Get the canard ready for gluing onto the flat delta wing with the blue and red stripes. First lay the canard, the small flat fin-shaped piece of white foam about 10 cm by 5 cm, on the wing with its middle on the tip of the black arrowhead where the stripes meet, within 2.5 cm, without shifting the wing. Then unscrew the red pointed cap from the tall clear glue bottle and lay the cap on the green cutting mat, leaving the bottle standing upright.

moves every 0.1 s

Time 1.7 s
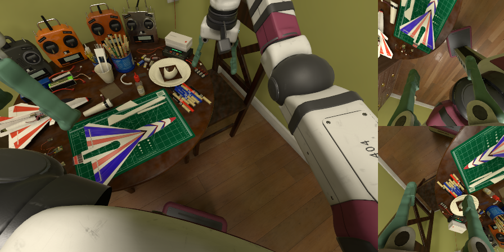C559 R520584350500600500404500527100e546548298 L449547283500600500596500473100e395504260

L500500500500500500460
L500500500500486500460
L500500500500465500460
L500500500500452500500
L500500500500449500500
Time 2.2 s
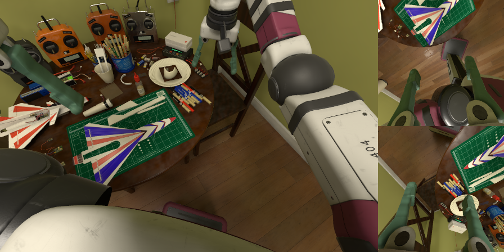C559 R520584350500600500404500527100e546548298 L449547283500600500596500528094e395504260

L500500504501462499460
L499501510502482499460
L497503520504492497460
L495506532506493496464
L494508542508491495500
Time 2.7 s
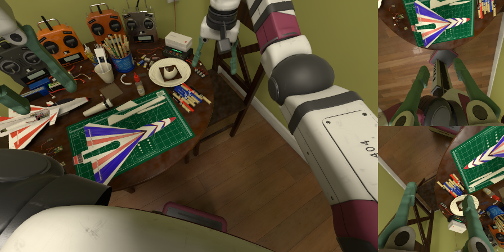C559 R520584350500600500404500527100e546548299 L447549294505600507581492558050e392510266

L494510548509489494500
L494512549508487494500
L494513547508486494500
L494515544507485494500e497536528
L494518543506484494500e500537528
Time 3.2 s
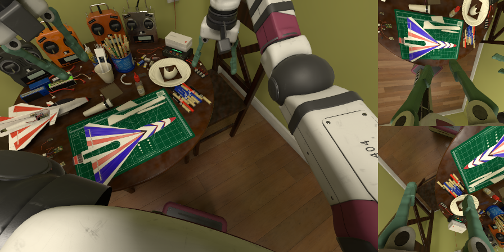C559 R520584350500600500404500527100e546548299 L443557320513597522561475575036e389526280

L493521541504484495500e502534522
L493522539503484496500e504532518
L494524536502484496500e505532516
L495527533502483496500
L494530530501483497500
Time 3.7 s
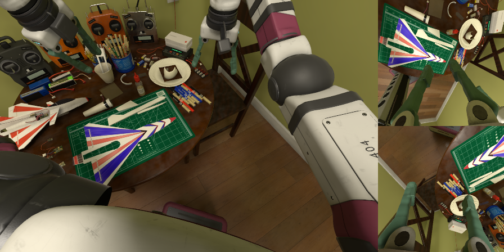C559 R520585350500600500404500527100e546548298 L440571340513595529532468589036e392545291

L494531528499483497500
L495534525498483497500
L495536522498484498500
L496538519497484499500
L497540515496483500500
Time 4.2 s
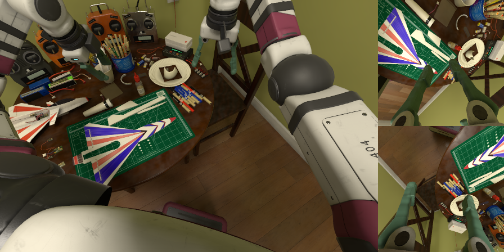C559 R520584350500600500404500527100e546548298 L437591353509596527500473596036e398563296

L498542511496483500500
L499543508495484501500
L500545505494485501500
L502546502493485502500
L502545500494486503500
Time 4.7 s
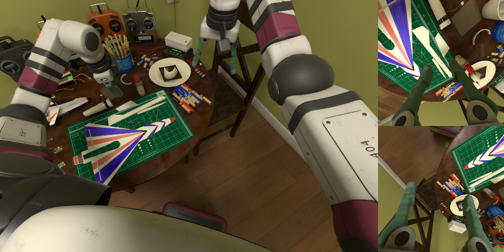C559 R520584350500600500404500527100e546548298 L437617356500599516471485595036e408579298

L502542500495488503500
L500537503496491502500
L497531506497495501500
L496523508
L497516509500499500500
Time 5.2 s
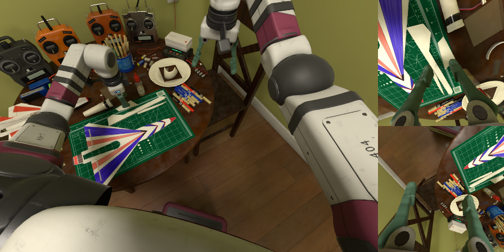C559 R520585350500600500404500527100e546548298 L436633358496599509461490591036e416588298

L498509506
L499504503
hold
L500500500
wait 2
L500500500500500500495
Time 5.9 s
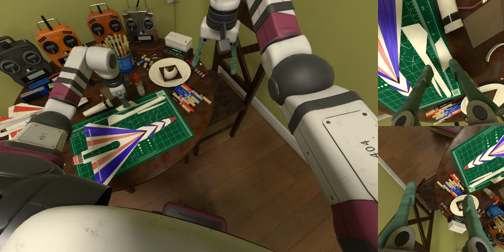C559 R520585350500600500404500527100e546548298 L436636360496599509460490591036e417588299

L498502501
L497506503
L495510505
L494513506
L493514506
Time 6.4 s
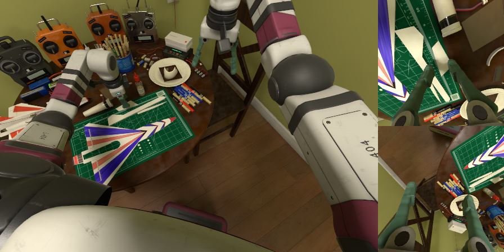C559 R520584350500600500404500527100e546548298 L433641362496600509460490591031e418588300

L494513505
L496510504
L498507502
L499506500
L500505500
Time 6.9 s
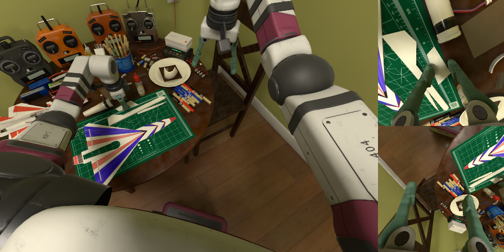C559 R520585350500600500404500527100e546548298 L431646364496599509460490591031e420589300

L500503500
L500502500
L501503499
L501503498
L501503498
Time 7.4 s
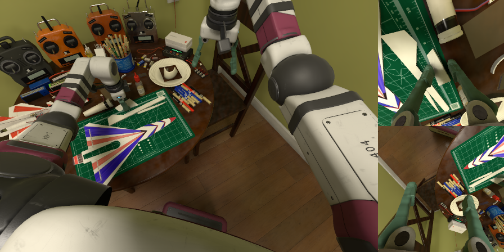C559 R520584350500600500404500527100e546548299 L432647364496599509460490591031e420589300

L500503499
hold
hold
L500503500500500500494
hold
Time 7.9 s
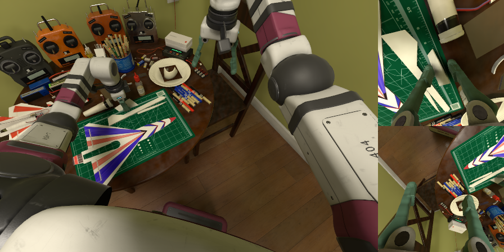C559 R520584350500600500404500527100e546548299 L432647364496599510460490591031e420590300

L500502500
hold
hold
hold
L500502500
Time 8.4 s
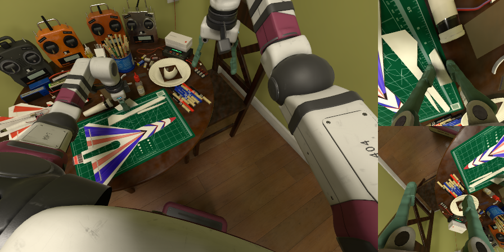C559 R520584350500600500404500527100e546548299 L432647363496599509460490591025e420590300

L501502498
L501502498500500500494
hold
hold
hold
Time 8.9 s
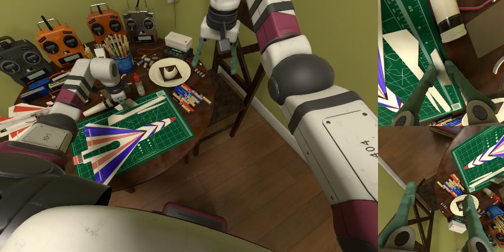C559 R520584350500600500404500527100e546548299 L432647363496599509460490591019e420590300

L501502498
L503502494
L503502492500500500482
hold
hold
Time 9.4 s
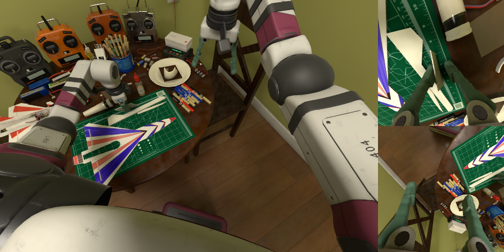C559 R520584350500600500404500527100e546548299 L433647361496599510460489591017e419591298

hold
hold
hold
hold
hold
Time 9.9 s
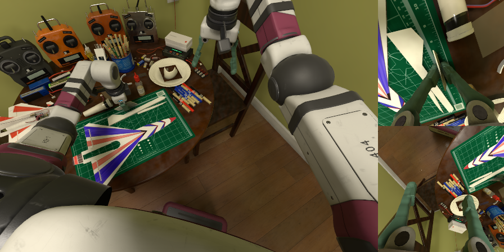C559 R520585350500600500404500527100e546548298 L433648361496599510460490591001e419591297

hold
hold
L500497500
L500492500
L500487500
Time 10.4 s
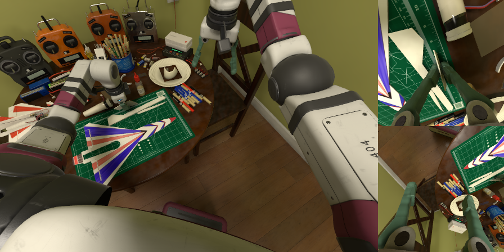C559 R520585350500600500404500527100e546548298 L433646361496599510460489591001e418591297

L500482499
L500483499
hold
hold
hold
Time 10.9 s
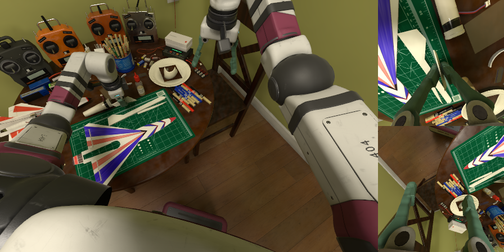C559 R520584350500600500404500527100e546548298 L433640360496599510460490591001e417589298

hold
L505500495
L511500489499499500500
L519501479498498499500
L527502470497497499500
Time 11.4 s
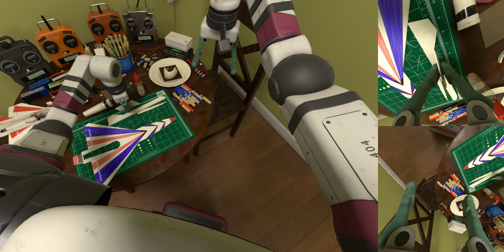C559 R520585350500600500404500527100e546548298 L439641353496600508458491590001e417592295

L532502464496497499500
L535502461496496498500
L536503460496496498500
L534504462496497498500
L528506468497497498500
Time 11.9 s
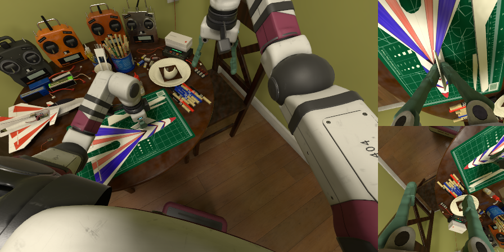C559 R520584350500600500404500527100e546548298 L458642333499600503452497588001e423603286

L522508476497498498500
L513509485498499499500
R500500500 L506509493499499500500
L502507498
L500504500499500500510
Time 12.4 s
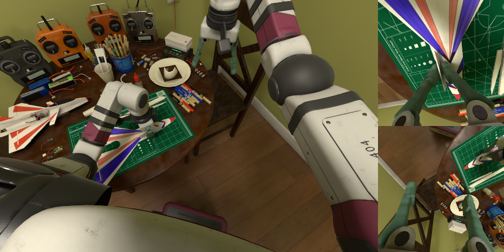C559 R520584350500600500404500527100e546548298 L463647327500600500451500587001e429609281

L500502500500500500503
L500499501
L499495502
L498493503
L497495505
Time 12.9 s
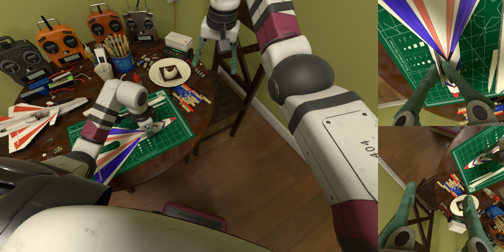C559 R520584350500600500404500527100e546548298 L462645329500600501451499587008e428608282

L496498507499500500536
L496500507
L496501507
L497502506
L497503504
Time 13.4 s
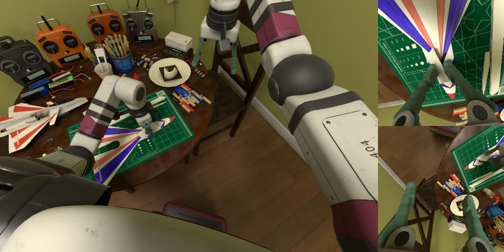C559 R520584350500600500404500527100e546548298 L460646332500600499451500587019e427606285

L498503502
hold
L500500500
hold
hold
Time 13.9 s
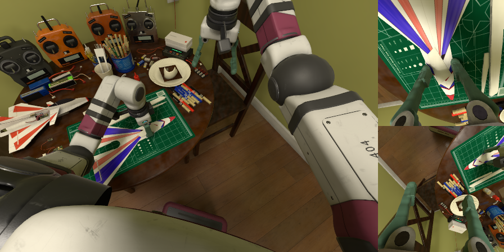C559 R520584350500600500404500527100e546548298 L460646333500600500451500587044e427606285

L500494501501500499500
L500486503503500499500
L498478509504501498500
L496471516504501497500
L494466525503501497500
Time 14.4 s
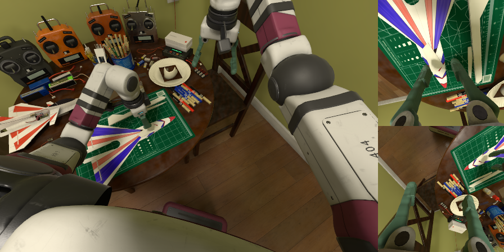C559 R520584350500600500404500527100e546548299 L458635338504600506451497587044e423601289

L492464531501502497500
L491464533501503497500
L491464534501503497500
L491468534500502497500
L491474534499502498500
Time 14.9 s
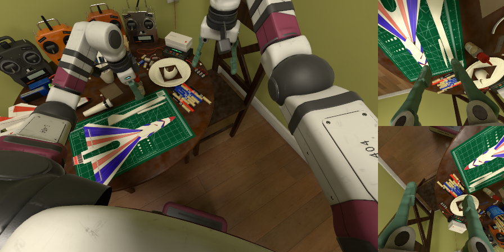C559 R520584350500600500404500527100e546548299 L453616357510599505456500590044e421585304

L490482535500502498500
L490489536501502498500
L490494536502502498500
L491498534503502498500
L493499527
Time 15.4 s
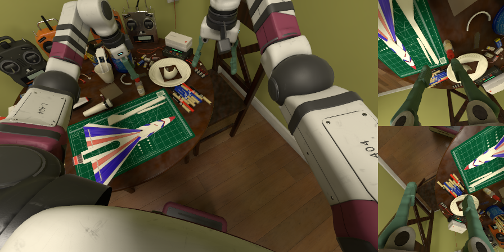C559 R520585350500600500404500527100e546548298 L448611376515599506459501591044e426571315

L495500520502501499500
L497500512
hold
L499501501
hold
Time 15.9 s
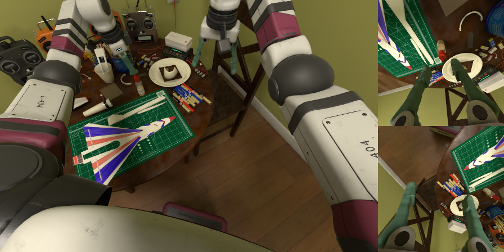C559 R520584350500600500404500527100e546548298 L447611381516598507460500592044e429566318

hold
hold
L500504501
L500508502
L499513502
L499517503
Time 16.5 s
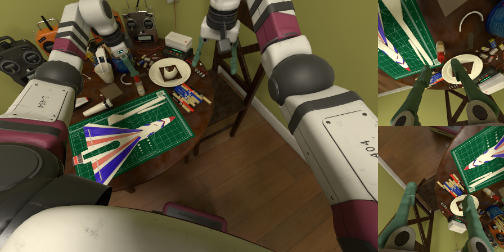C559 R520584350500600500404500527100e546548298 L447614381516598507460500592044e430567319

L500518502
L501517501
L501516500
L501515500
L501512500
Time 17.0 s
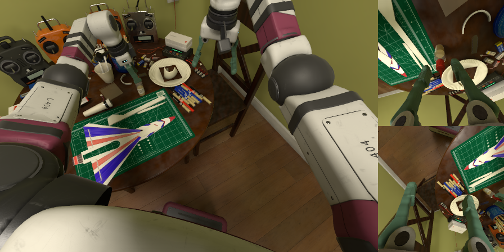C559 R520584350500600500404500527100e546548298 L447624382516598507460500592044e432569319

L500508500
hold
hold
L500500500500500500460
L500500500500500500460
L501499500500500500460
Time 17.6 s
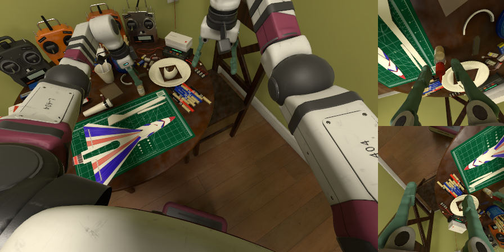C559 R520584350500600500404500527100e546548298 L447626382516598507460500592044e433569319

hold
hold
L500500500500500500460
hold
hold
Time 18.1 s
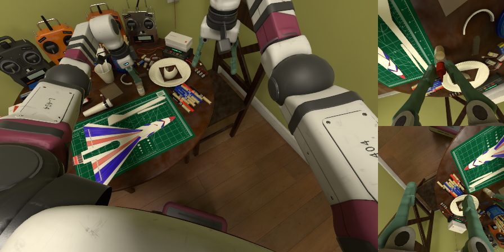C559 R520584350500600500404500527100e546548298 L447626382516598507460500592019e433569319

hold
hold
hold
hold
hold
hold
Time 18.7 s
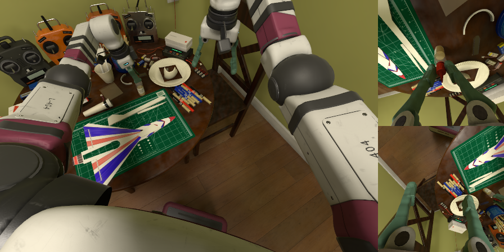C559 R520584350500600500404500527100e546548298 L447626382516598507460500592018e433569319

R499503501501502502460 L500498499
R497508502501504504500 L500495499
R496513504502506507500 L500492500
R494518506502509509500 L500489500
R493521507503511511500 L503486498500501500500
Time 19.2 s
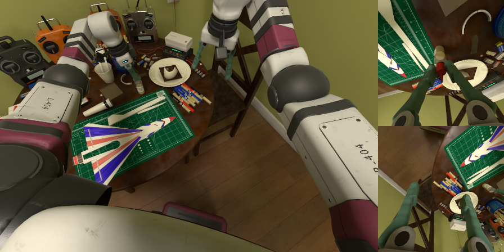C559 R518590351490600503407490536086e548554298 L447623382516598507460500592018e432569319

R492523507503512513500 L506484497500503500500
R492522506502513514500 L510484495499505499500
R493520506502514513500 L514483494499506499500
R494518505502514513500 L519483492499508499500
R494517504501513513500 L522484490499510498500
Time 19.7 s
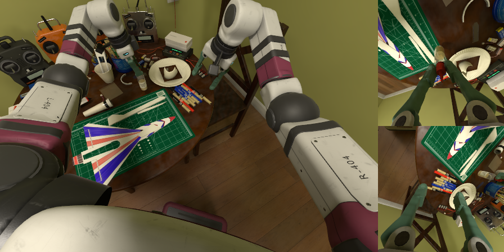C559 R514602355468594512425467557060e552568294 L454614379517598505469501595018e432569319

R495516503500513513500 L524486489499511498500
R496514503500514513500 L526488489499511498500
R497513502500514512500 L526491490499512498500
R497513502499513512500 L526493491499512497500
R497512501499513513500 L526495492499511497500
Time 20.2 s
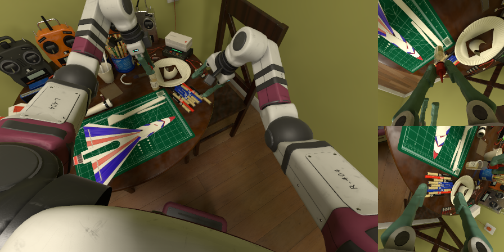C559 R511610357451584522452453574060e555580289 L468608374522598499491503600018e437570320

R499511501499514513500 L525497494500511498500
R500510501498514513500 L526498494500512498500
R501509500498513512500 L526499494500512498500
R501508499498513512500 L526500494500511497500
R502507499497514513500 L525500493500511497500
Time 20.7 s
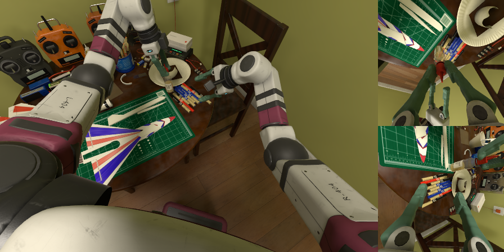C559 R511615357439572534485448584060e557591281 L482607370525597494514503599018e446571321

R503507499497514513500 L525499493500512497500
R504507499497513512500 L526499494500511498500
R505507498497513512500 L526500494500511498500
R506506498497513513500 L525501494500511498500
R507505498497513513500 L525503493500511497500
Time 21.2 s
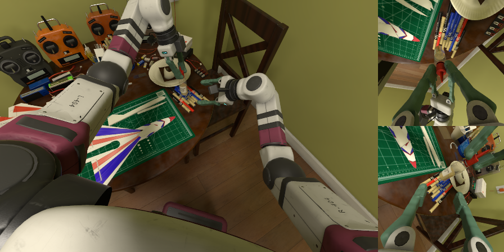C559 R514619356433558546520454587060e558600273 L496607367527595487535502594018e455570322

R507505497497513512500 L525505493500512497500
R508506496496513512500 L525506492501512497500
R509505496496513513500 L525508492501511497500
R510505496496513513500 L524509493501510498500
R511505495496513513500 L522508493501510498500
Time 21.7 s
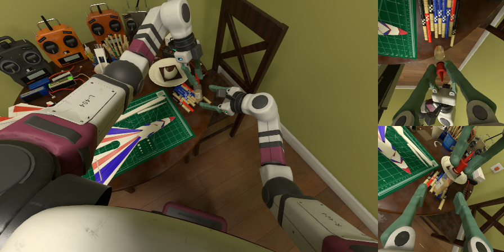C559 R519622354434546559551470580060e558607263 L511611363528594482555499583018e465569321

R512504494497513513500 L519507494500508498500
R513504494497513512500 L515505495500506498500
R512504494496512511500 L509504497501504498500
R510504495497510510500 L506502498501503499500
R507503496498507508500 L503501499
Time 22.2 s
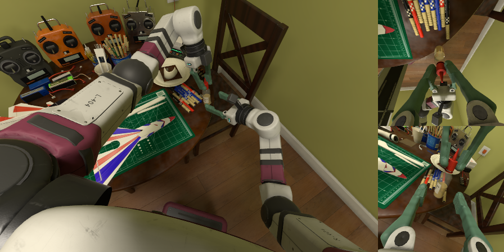C559 R526625351440536571573489567060e557613253 L518614360529593479564497577018e470567321

R505502497498505505500
hold
hold
hold
R497501503500500500488
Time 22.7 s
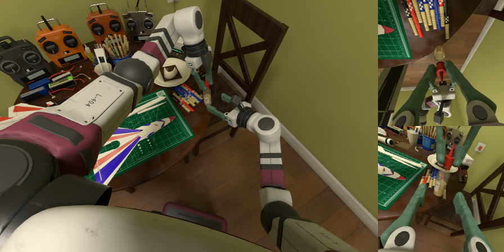C559 R527625351442535573577494564060e556613251 L518614360529593479564497576018e470567321

R494503507
R490506512
R487508516
R487508518
R487507517
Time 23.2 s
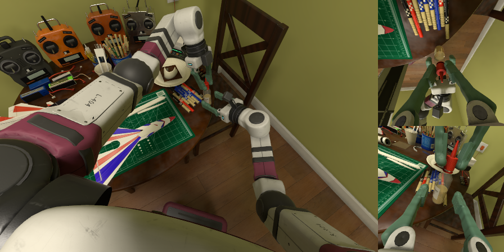C559 R521629358441535573577494564050e554610258 L518614360529594480564497576018e470567321

R490506513
R493504508
hold
R499500501
hold
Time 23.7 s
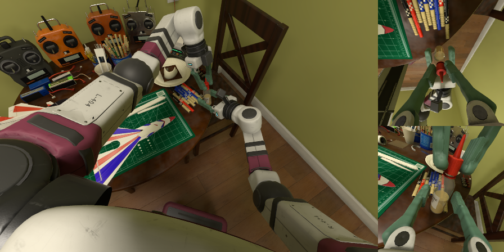C559 R518630362442535573577494564048e552608262 L518614360529593479564497576018e470567321

R500500500500500500460
R500500499500500500460
R500500499500500500460
hold
R500500500500500500460
R500500500500500500460
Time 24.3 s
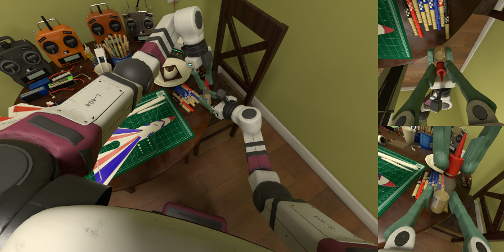C559 R518631362442535573577494564027e552608262 L518614360529593479564497576018e470567321

hold
hold
R501499500
hold
hold
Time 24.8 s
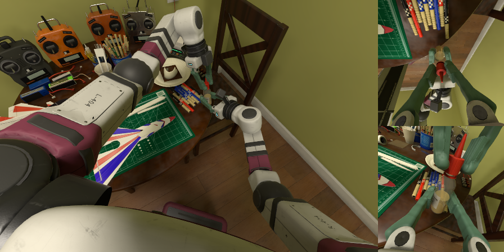C559 R518631362442535573577494564022e552608262 L518614360529593480564497576018e470567321

hold
L499500500500500500514
hold
hold
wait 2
L500500499
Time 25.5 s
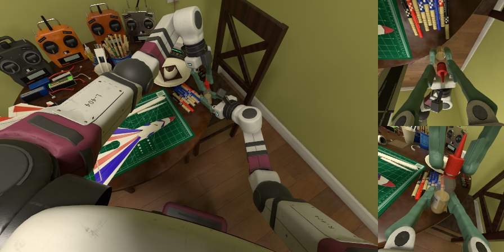C559 R518630362442535573577494564022e552608262 L518614360529593480564497577031e470567321

hold
hold
L500500500501500502500
L500500500504500506500
L500500500507500508500
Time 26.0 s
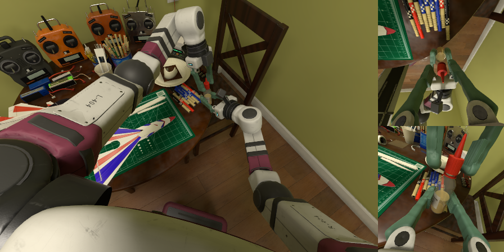C559 R518631362442535573577494564022e552608262 L518614360525595482564497576032e471568320

L500500500508500509500
L500500500507509506500
L500499500507527500500
L500499500507539497500
L500500500507542496500
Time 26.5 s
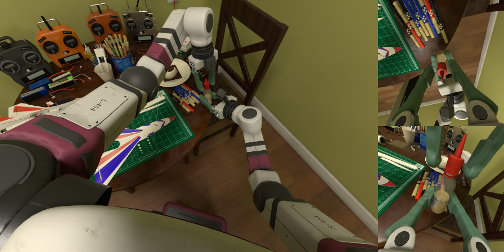C559 R518630362442535573577494564022e552608262 L518614360516598490587491548032e473571319

L500500500507542495500
L500500500507542495500
L500500500505532497500
L500500500502515499500
hold
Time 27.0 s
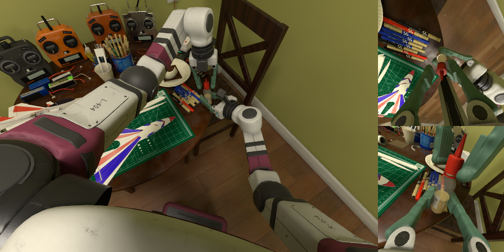C559 R518630362442535573577494564022e552608262 L518615361516598490598483488032e473570319

hold
L500500499500499500468
hold
L500500500500500500500
hold
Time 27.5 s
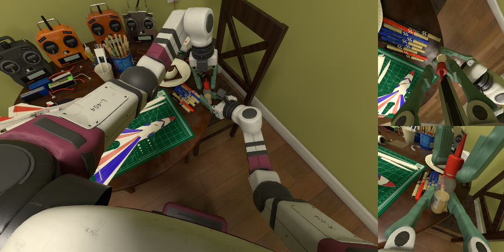C559 R518630362442535573577494564022e552608262 L518615360516598490598483488032e473571319

hold
hold
R500500500
hold
hold
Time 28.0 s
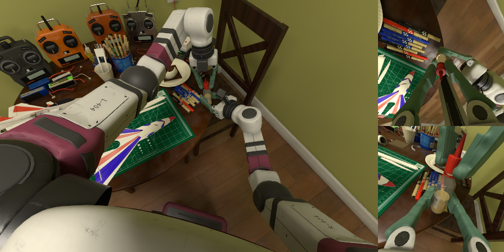C559 R518630362442535573577494564022e552608262 L518615361516598490598483488018e473570319

hold
L499499499498488501500
L499499499495467503500
L500499500492454505500
L500499500491450505500
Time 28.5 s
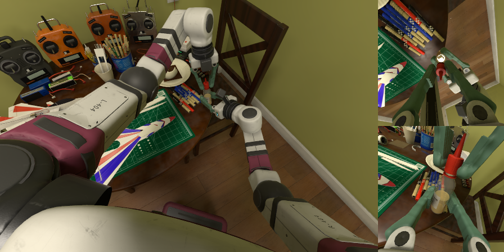C559 R518630362441535573576494565022e552608262 L518615360516598490597486521018e473571319

L500499500492449505500
L499499500492449505500
L499499500492449505500
L499499500492449505500
L500499500492449505500
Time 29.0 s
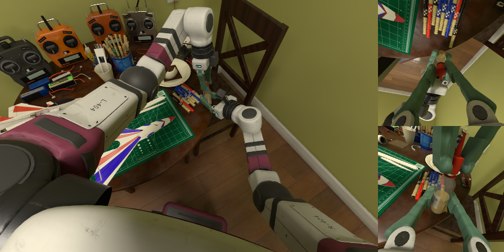C559 R518630362442535573576493564022e552608262 L518614360516598490527505596018e473571319

L500499500492449505500
L500499500492449505500
L500499500492450505500
L499499500492449506500
L499499501492449506500
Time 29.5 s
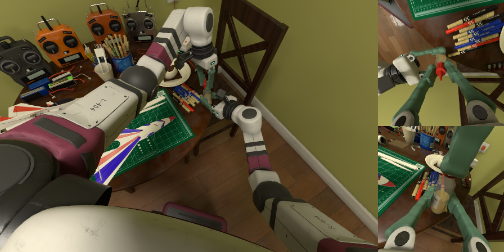C559 R518630362442535573577493564022e552608262 L518614360516598490435519573018e473570319

L499500500492449505500
L499499500492449506500
L500499500492449506500
L500499500492449506500
L500500500492450506500
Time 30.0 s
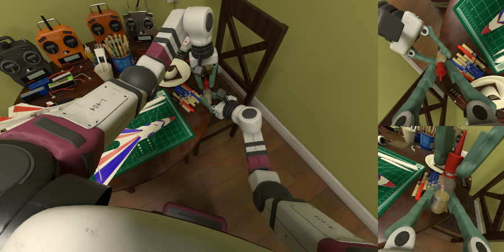C559 R518630362442535573577494564022e552608262 L518614360517598490403515483018e473570319

L499500500492450506500
L499499500492449506500
L499499500492449506500
L500499500492449506500
L500499500491449506500
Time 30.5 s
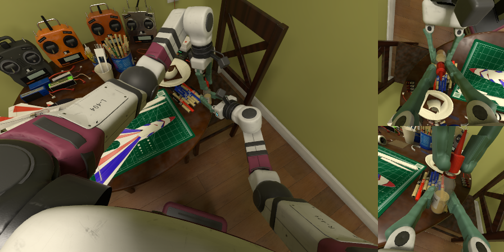C559 R518631362442535573577494564022e552608262 L518614360516598490460498408018e473571319

L500499500491450505500
L500499500492450505500
L500500499492449505500
L500500499492449505500
L499498500493461504500
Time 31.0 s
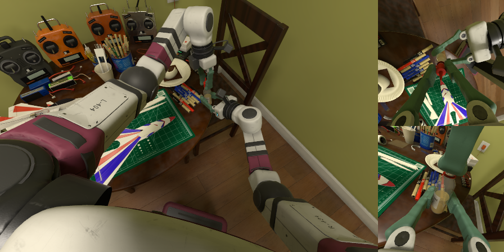C559 R518631362442535573577494564022e552608262 L518614360516598491555483418018e473571319

L499496500497482502500
L499495500
hold
L500499500
hold
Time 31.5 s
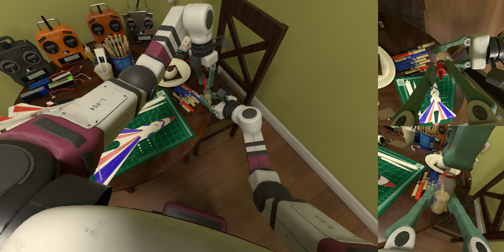C559 R518631362442535573577494564022e552608262 L517612361516598491567482428018e473570319

hold
L500498500
L499495500
L496492500
L492490501501501500500
L486491501506501498500
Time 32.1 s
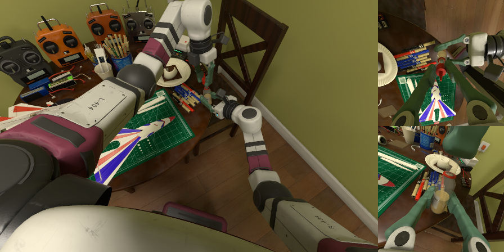C559 R518631362442535573577494564022e552608262 L516609361516598491567483428018e471570320

L480494501511500496500
L473503499512501496500
L469511497511502498500
L469520496507503502500
L470526497502505506500
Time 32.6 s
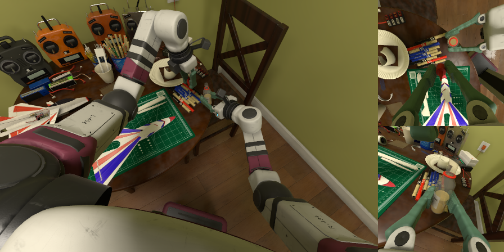C559 R518630362442535573577494564022e552608262 L501612360520597510564495423018e457586313

L471530497498505508500
L471532496495505509500
L471532495493505510500
L472531496492505509500
L475529496496504507500
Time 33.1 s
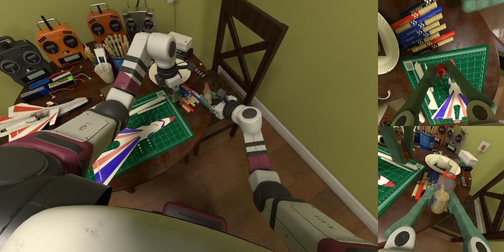C559 R518631362442535573577494564022e552608262 L485630358504600499556497417018e451591310

L479528497500503504500
L485525498502503502500
L490522499502502501500
L495518500
L499514500
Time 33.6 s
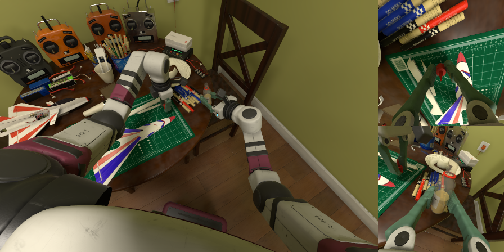C559 R518631362442535573577494564022e552608262 L477643357500600500553500415018e448595305

L500510500
L500507499
L500504499
L500502500500500500526
hold
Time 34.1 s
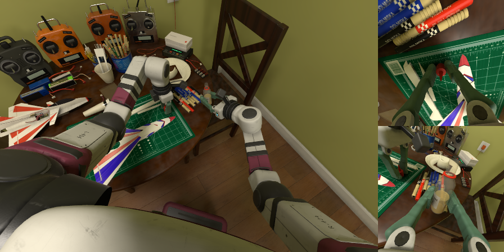C559 R518631362442535573577494564022e552608262 L477647357500600500553500415018e448596305

hold
hold
hold
hold
hold
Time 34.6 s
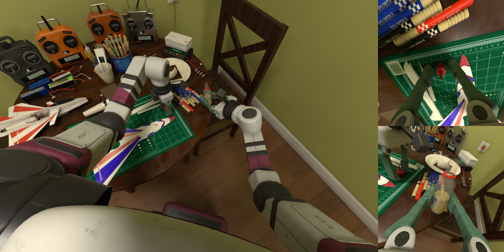C559 R518631362442535573577494564022e552608262 L477647357500600500553500415034e448596305

hold
hold
hold
L500495499
L501490499
L502482500
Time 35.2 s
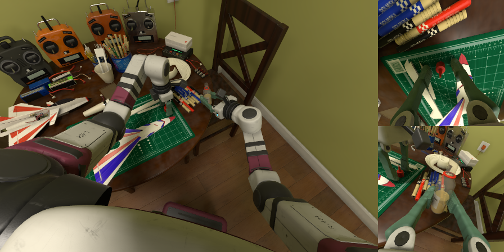C559 R518631362442535573577494564022e552608262 L477645357500600500553500415044e448596305

L504475501500501499500
L511469502500502497500
L519465502500503495500
L527463503501504492500
L533462504502505490500
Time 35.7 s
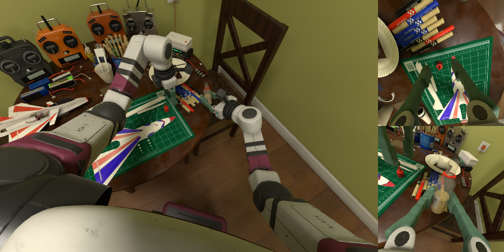C559 R518631362442535573577494564022e552608262 L486627358508600501549497413044e449591310

L536463504502505489500
L537465504500505489500
L537471503498506491500
L537479503497506493500
L535490502498504494500
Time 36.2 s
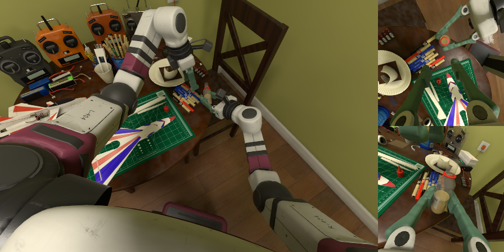C559 R518631362442535573577494564022e552608262 L506610360526597498538488408044e459580317

L532499501499503494500
L524507500500502496500
L516512500500501497500
L509517499
L504520498
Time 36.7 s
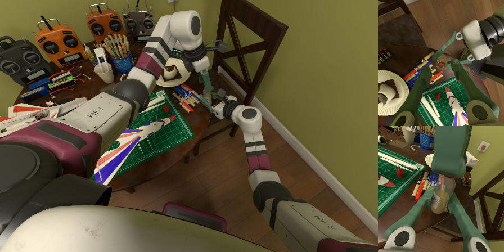C559 R518631362442535573577494564022e552608262 L518614361532595496534484407044e466579316

L503520498501500500500
L503517498
L502511498
L501507499
L500503500
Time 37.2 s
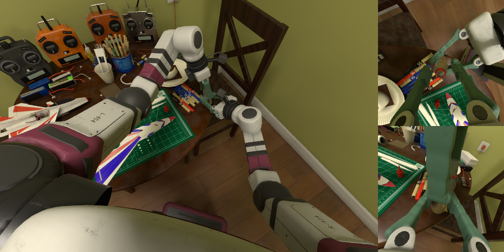C559 R518631362442535573577494564022e552608262 L519623360532595496534485407044e467583314

L500501500
L500500500500500500460
L500500500500500500460
L500499500500500500460
hold
hold
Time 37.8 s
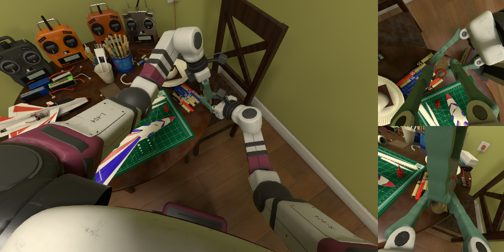C559 R518631362442535573577494564022e552608262 L519623360532595496534485407036e467583314

L500500500500500500460
hold
hold
hold
hold
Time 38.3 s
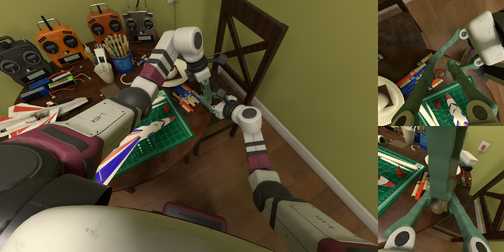C559 R518631362442535573577494564022e552608262 L520623360532595496534485407028e467583314

hold
hold
R500500499500500500534
hold
hold
hold
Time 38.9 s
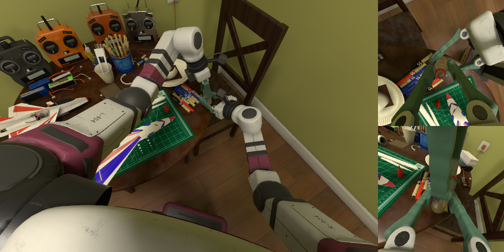C559 R518631362442535573577494564032e552608262 L519623360532595496534485407028e467583314

hold
hold
hold
hold
R502498497
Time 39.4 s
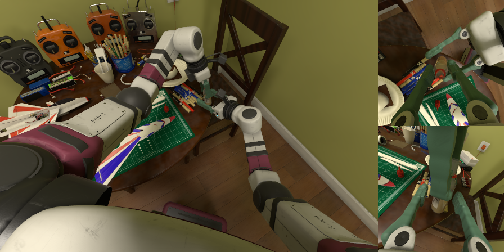C559 R518630362442535573577494564056e552608262 L519623360532595496534485407028e467583314

R506496492
R512493485 L499498500
R517489478 L498494501
R517489478 L495491504
R513492483 L489488507500498501500
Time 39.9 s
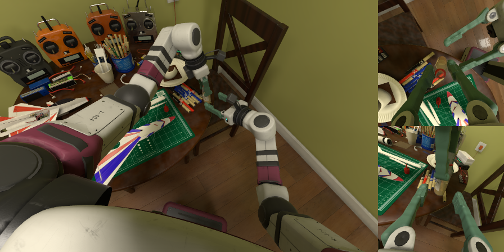C559 R526626352442535574577494564056e555612253 L518620361532595497534485407028e466581315

R508495490 L479488510500494502500
L470490512500491502500
L462494512500488503500
R499500500 L458497512500486504500
L456498512500485504500
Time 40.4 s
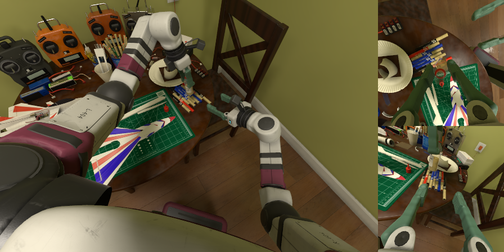C559 R527625351442535573577494564056e557613251 L499616368527596503554488417028e456580317

L455499511500485505500
L455499510500485505500
L455500509500485504500
L455501509501486504500
L456502509501487504500
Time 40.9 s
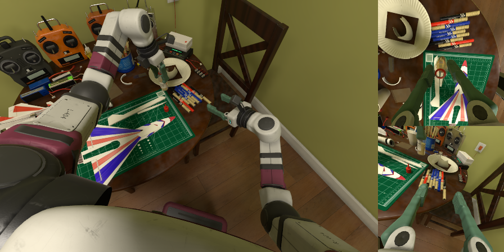C559 R527625351442535573577494564056e557613251 L473616373517598510576493435028e441580316

L458505510501487503500
L461510511501487503500
L464514512501488503500
L467517513502489503500
L472519512502491502500
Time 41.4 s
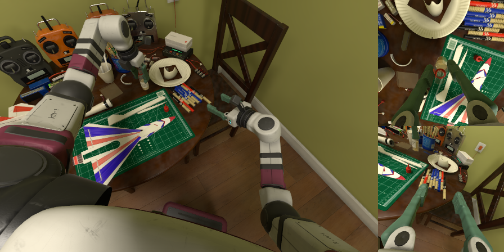C559 R527625351442535573577494564056e557613251 L453623380509598514589498455028e432577315

L478520509501493502500
L486519506501496502500
L494518503501498501500
L498515501
L499510500
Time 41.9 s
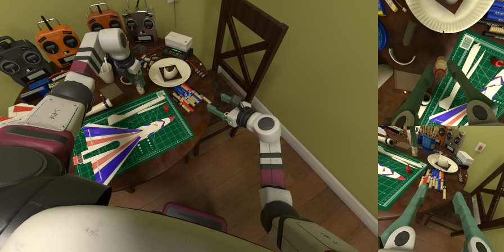C559 R527625351442535573577494564056e556613251 L447633382507599516592500460028e432578314

L500507500
L501504500
hold
L500500500
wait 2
L500500500500500500524
hold
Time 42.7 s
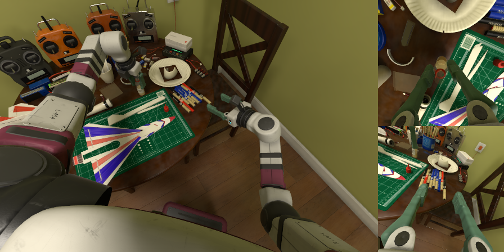C559 R527625351442535573577494564056e556613251 L447635382507598516592500460028e432578314

hold
hold
hold
hold
hold
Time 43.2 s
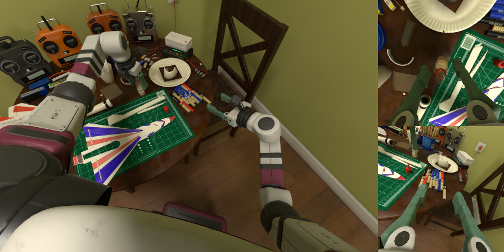C559 R527625351442535573577494564056e557613251 L447635382507598516592500460052e432578314

hold
L500498499
L500494499
L500487499
L500480498
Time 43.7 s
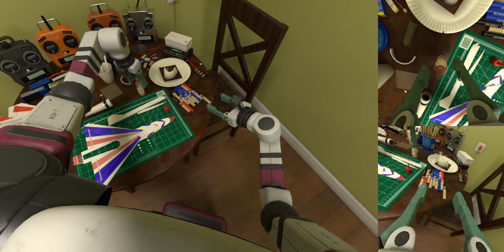C559 R527625351442535573577494564056e557613251 L447632382507598516592500460052e431578314

L499475495500501500500
L499472491500502500500
L501471482500505500500
L502472472499509500500
L503476466499511500500
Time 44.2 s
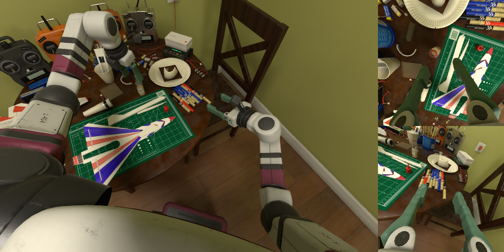C559 R527625351442535573577494564056e557613251 L447615372508598516587501451052e424578311

L503479464499512500500
L503484468499511500500
L502489478499508499500
L501494488
L501498495498502500500
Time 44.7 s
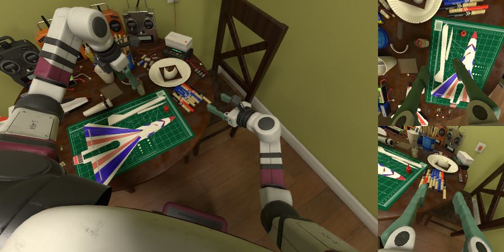C559 R527625351442535573577494564056e557613251 L448609360510598514579501439052e415579305

L501500499499501500500
hold
hold
hold
hold
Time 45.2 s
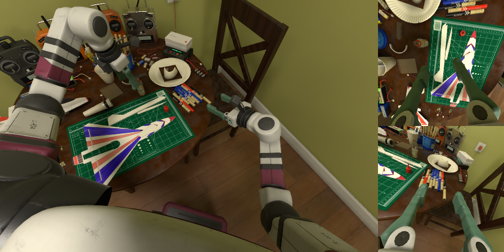C559 R527625351442535573577494564056e557613251 L449609360511598514579500439052e415579305

hold
hold
hold
hold
hold
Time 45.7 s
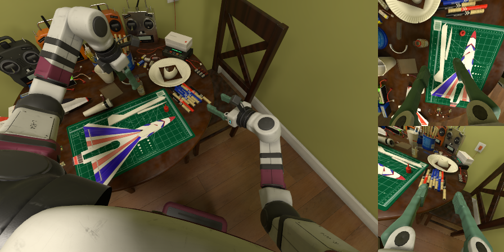C559 R527625351442535573577494564056e557613251 L449609360511598514579500438052e415579305

done
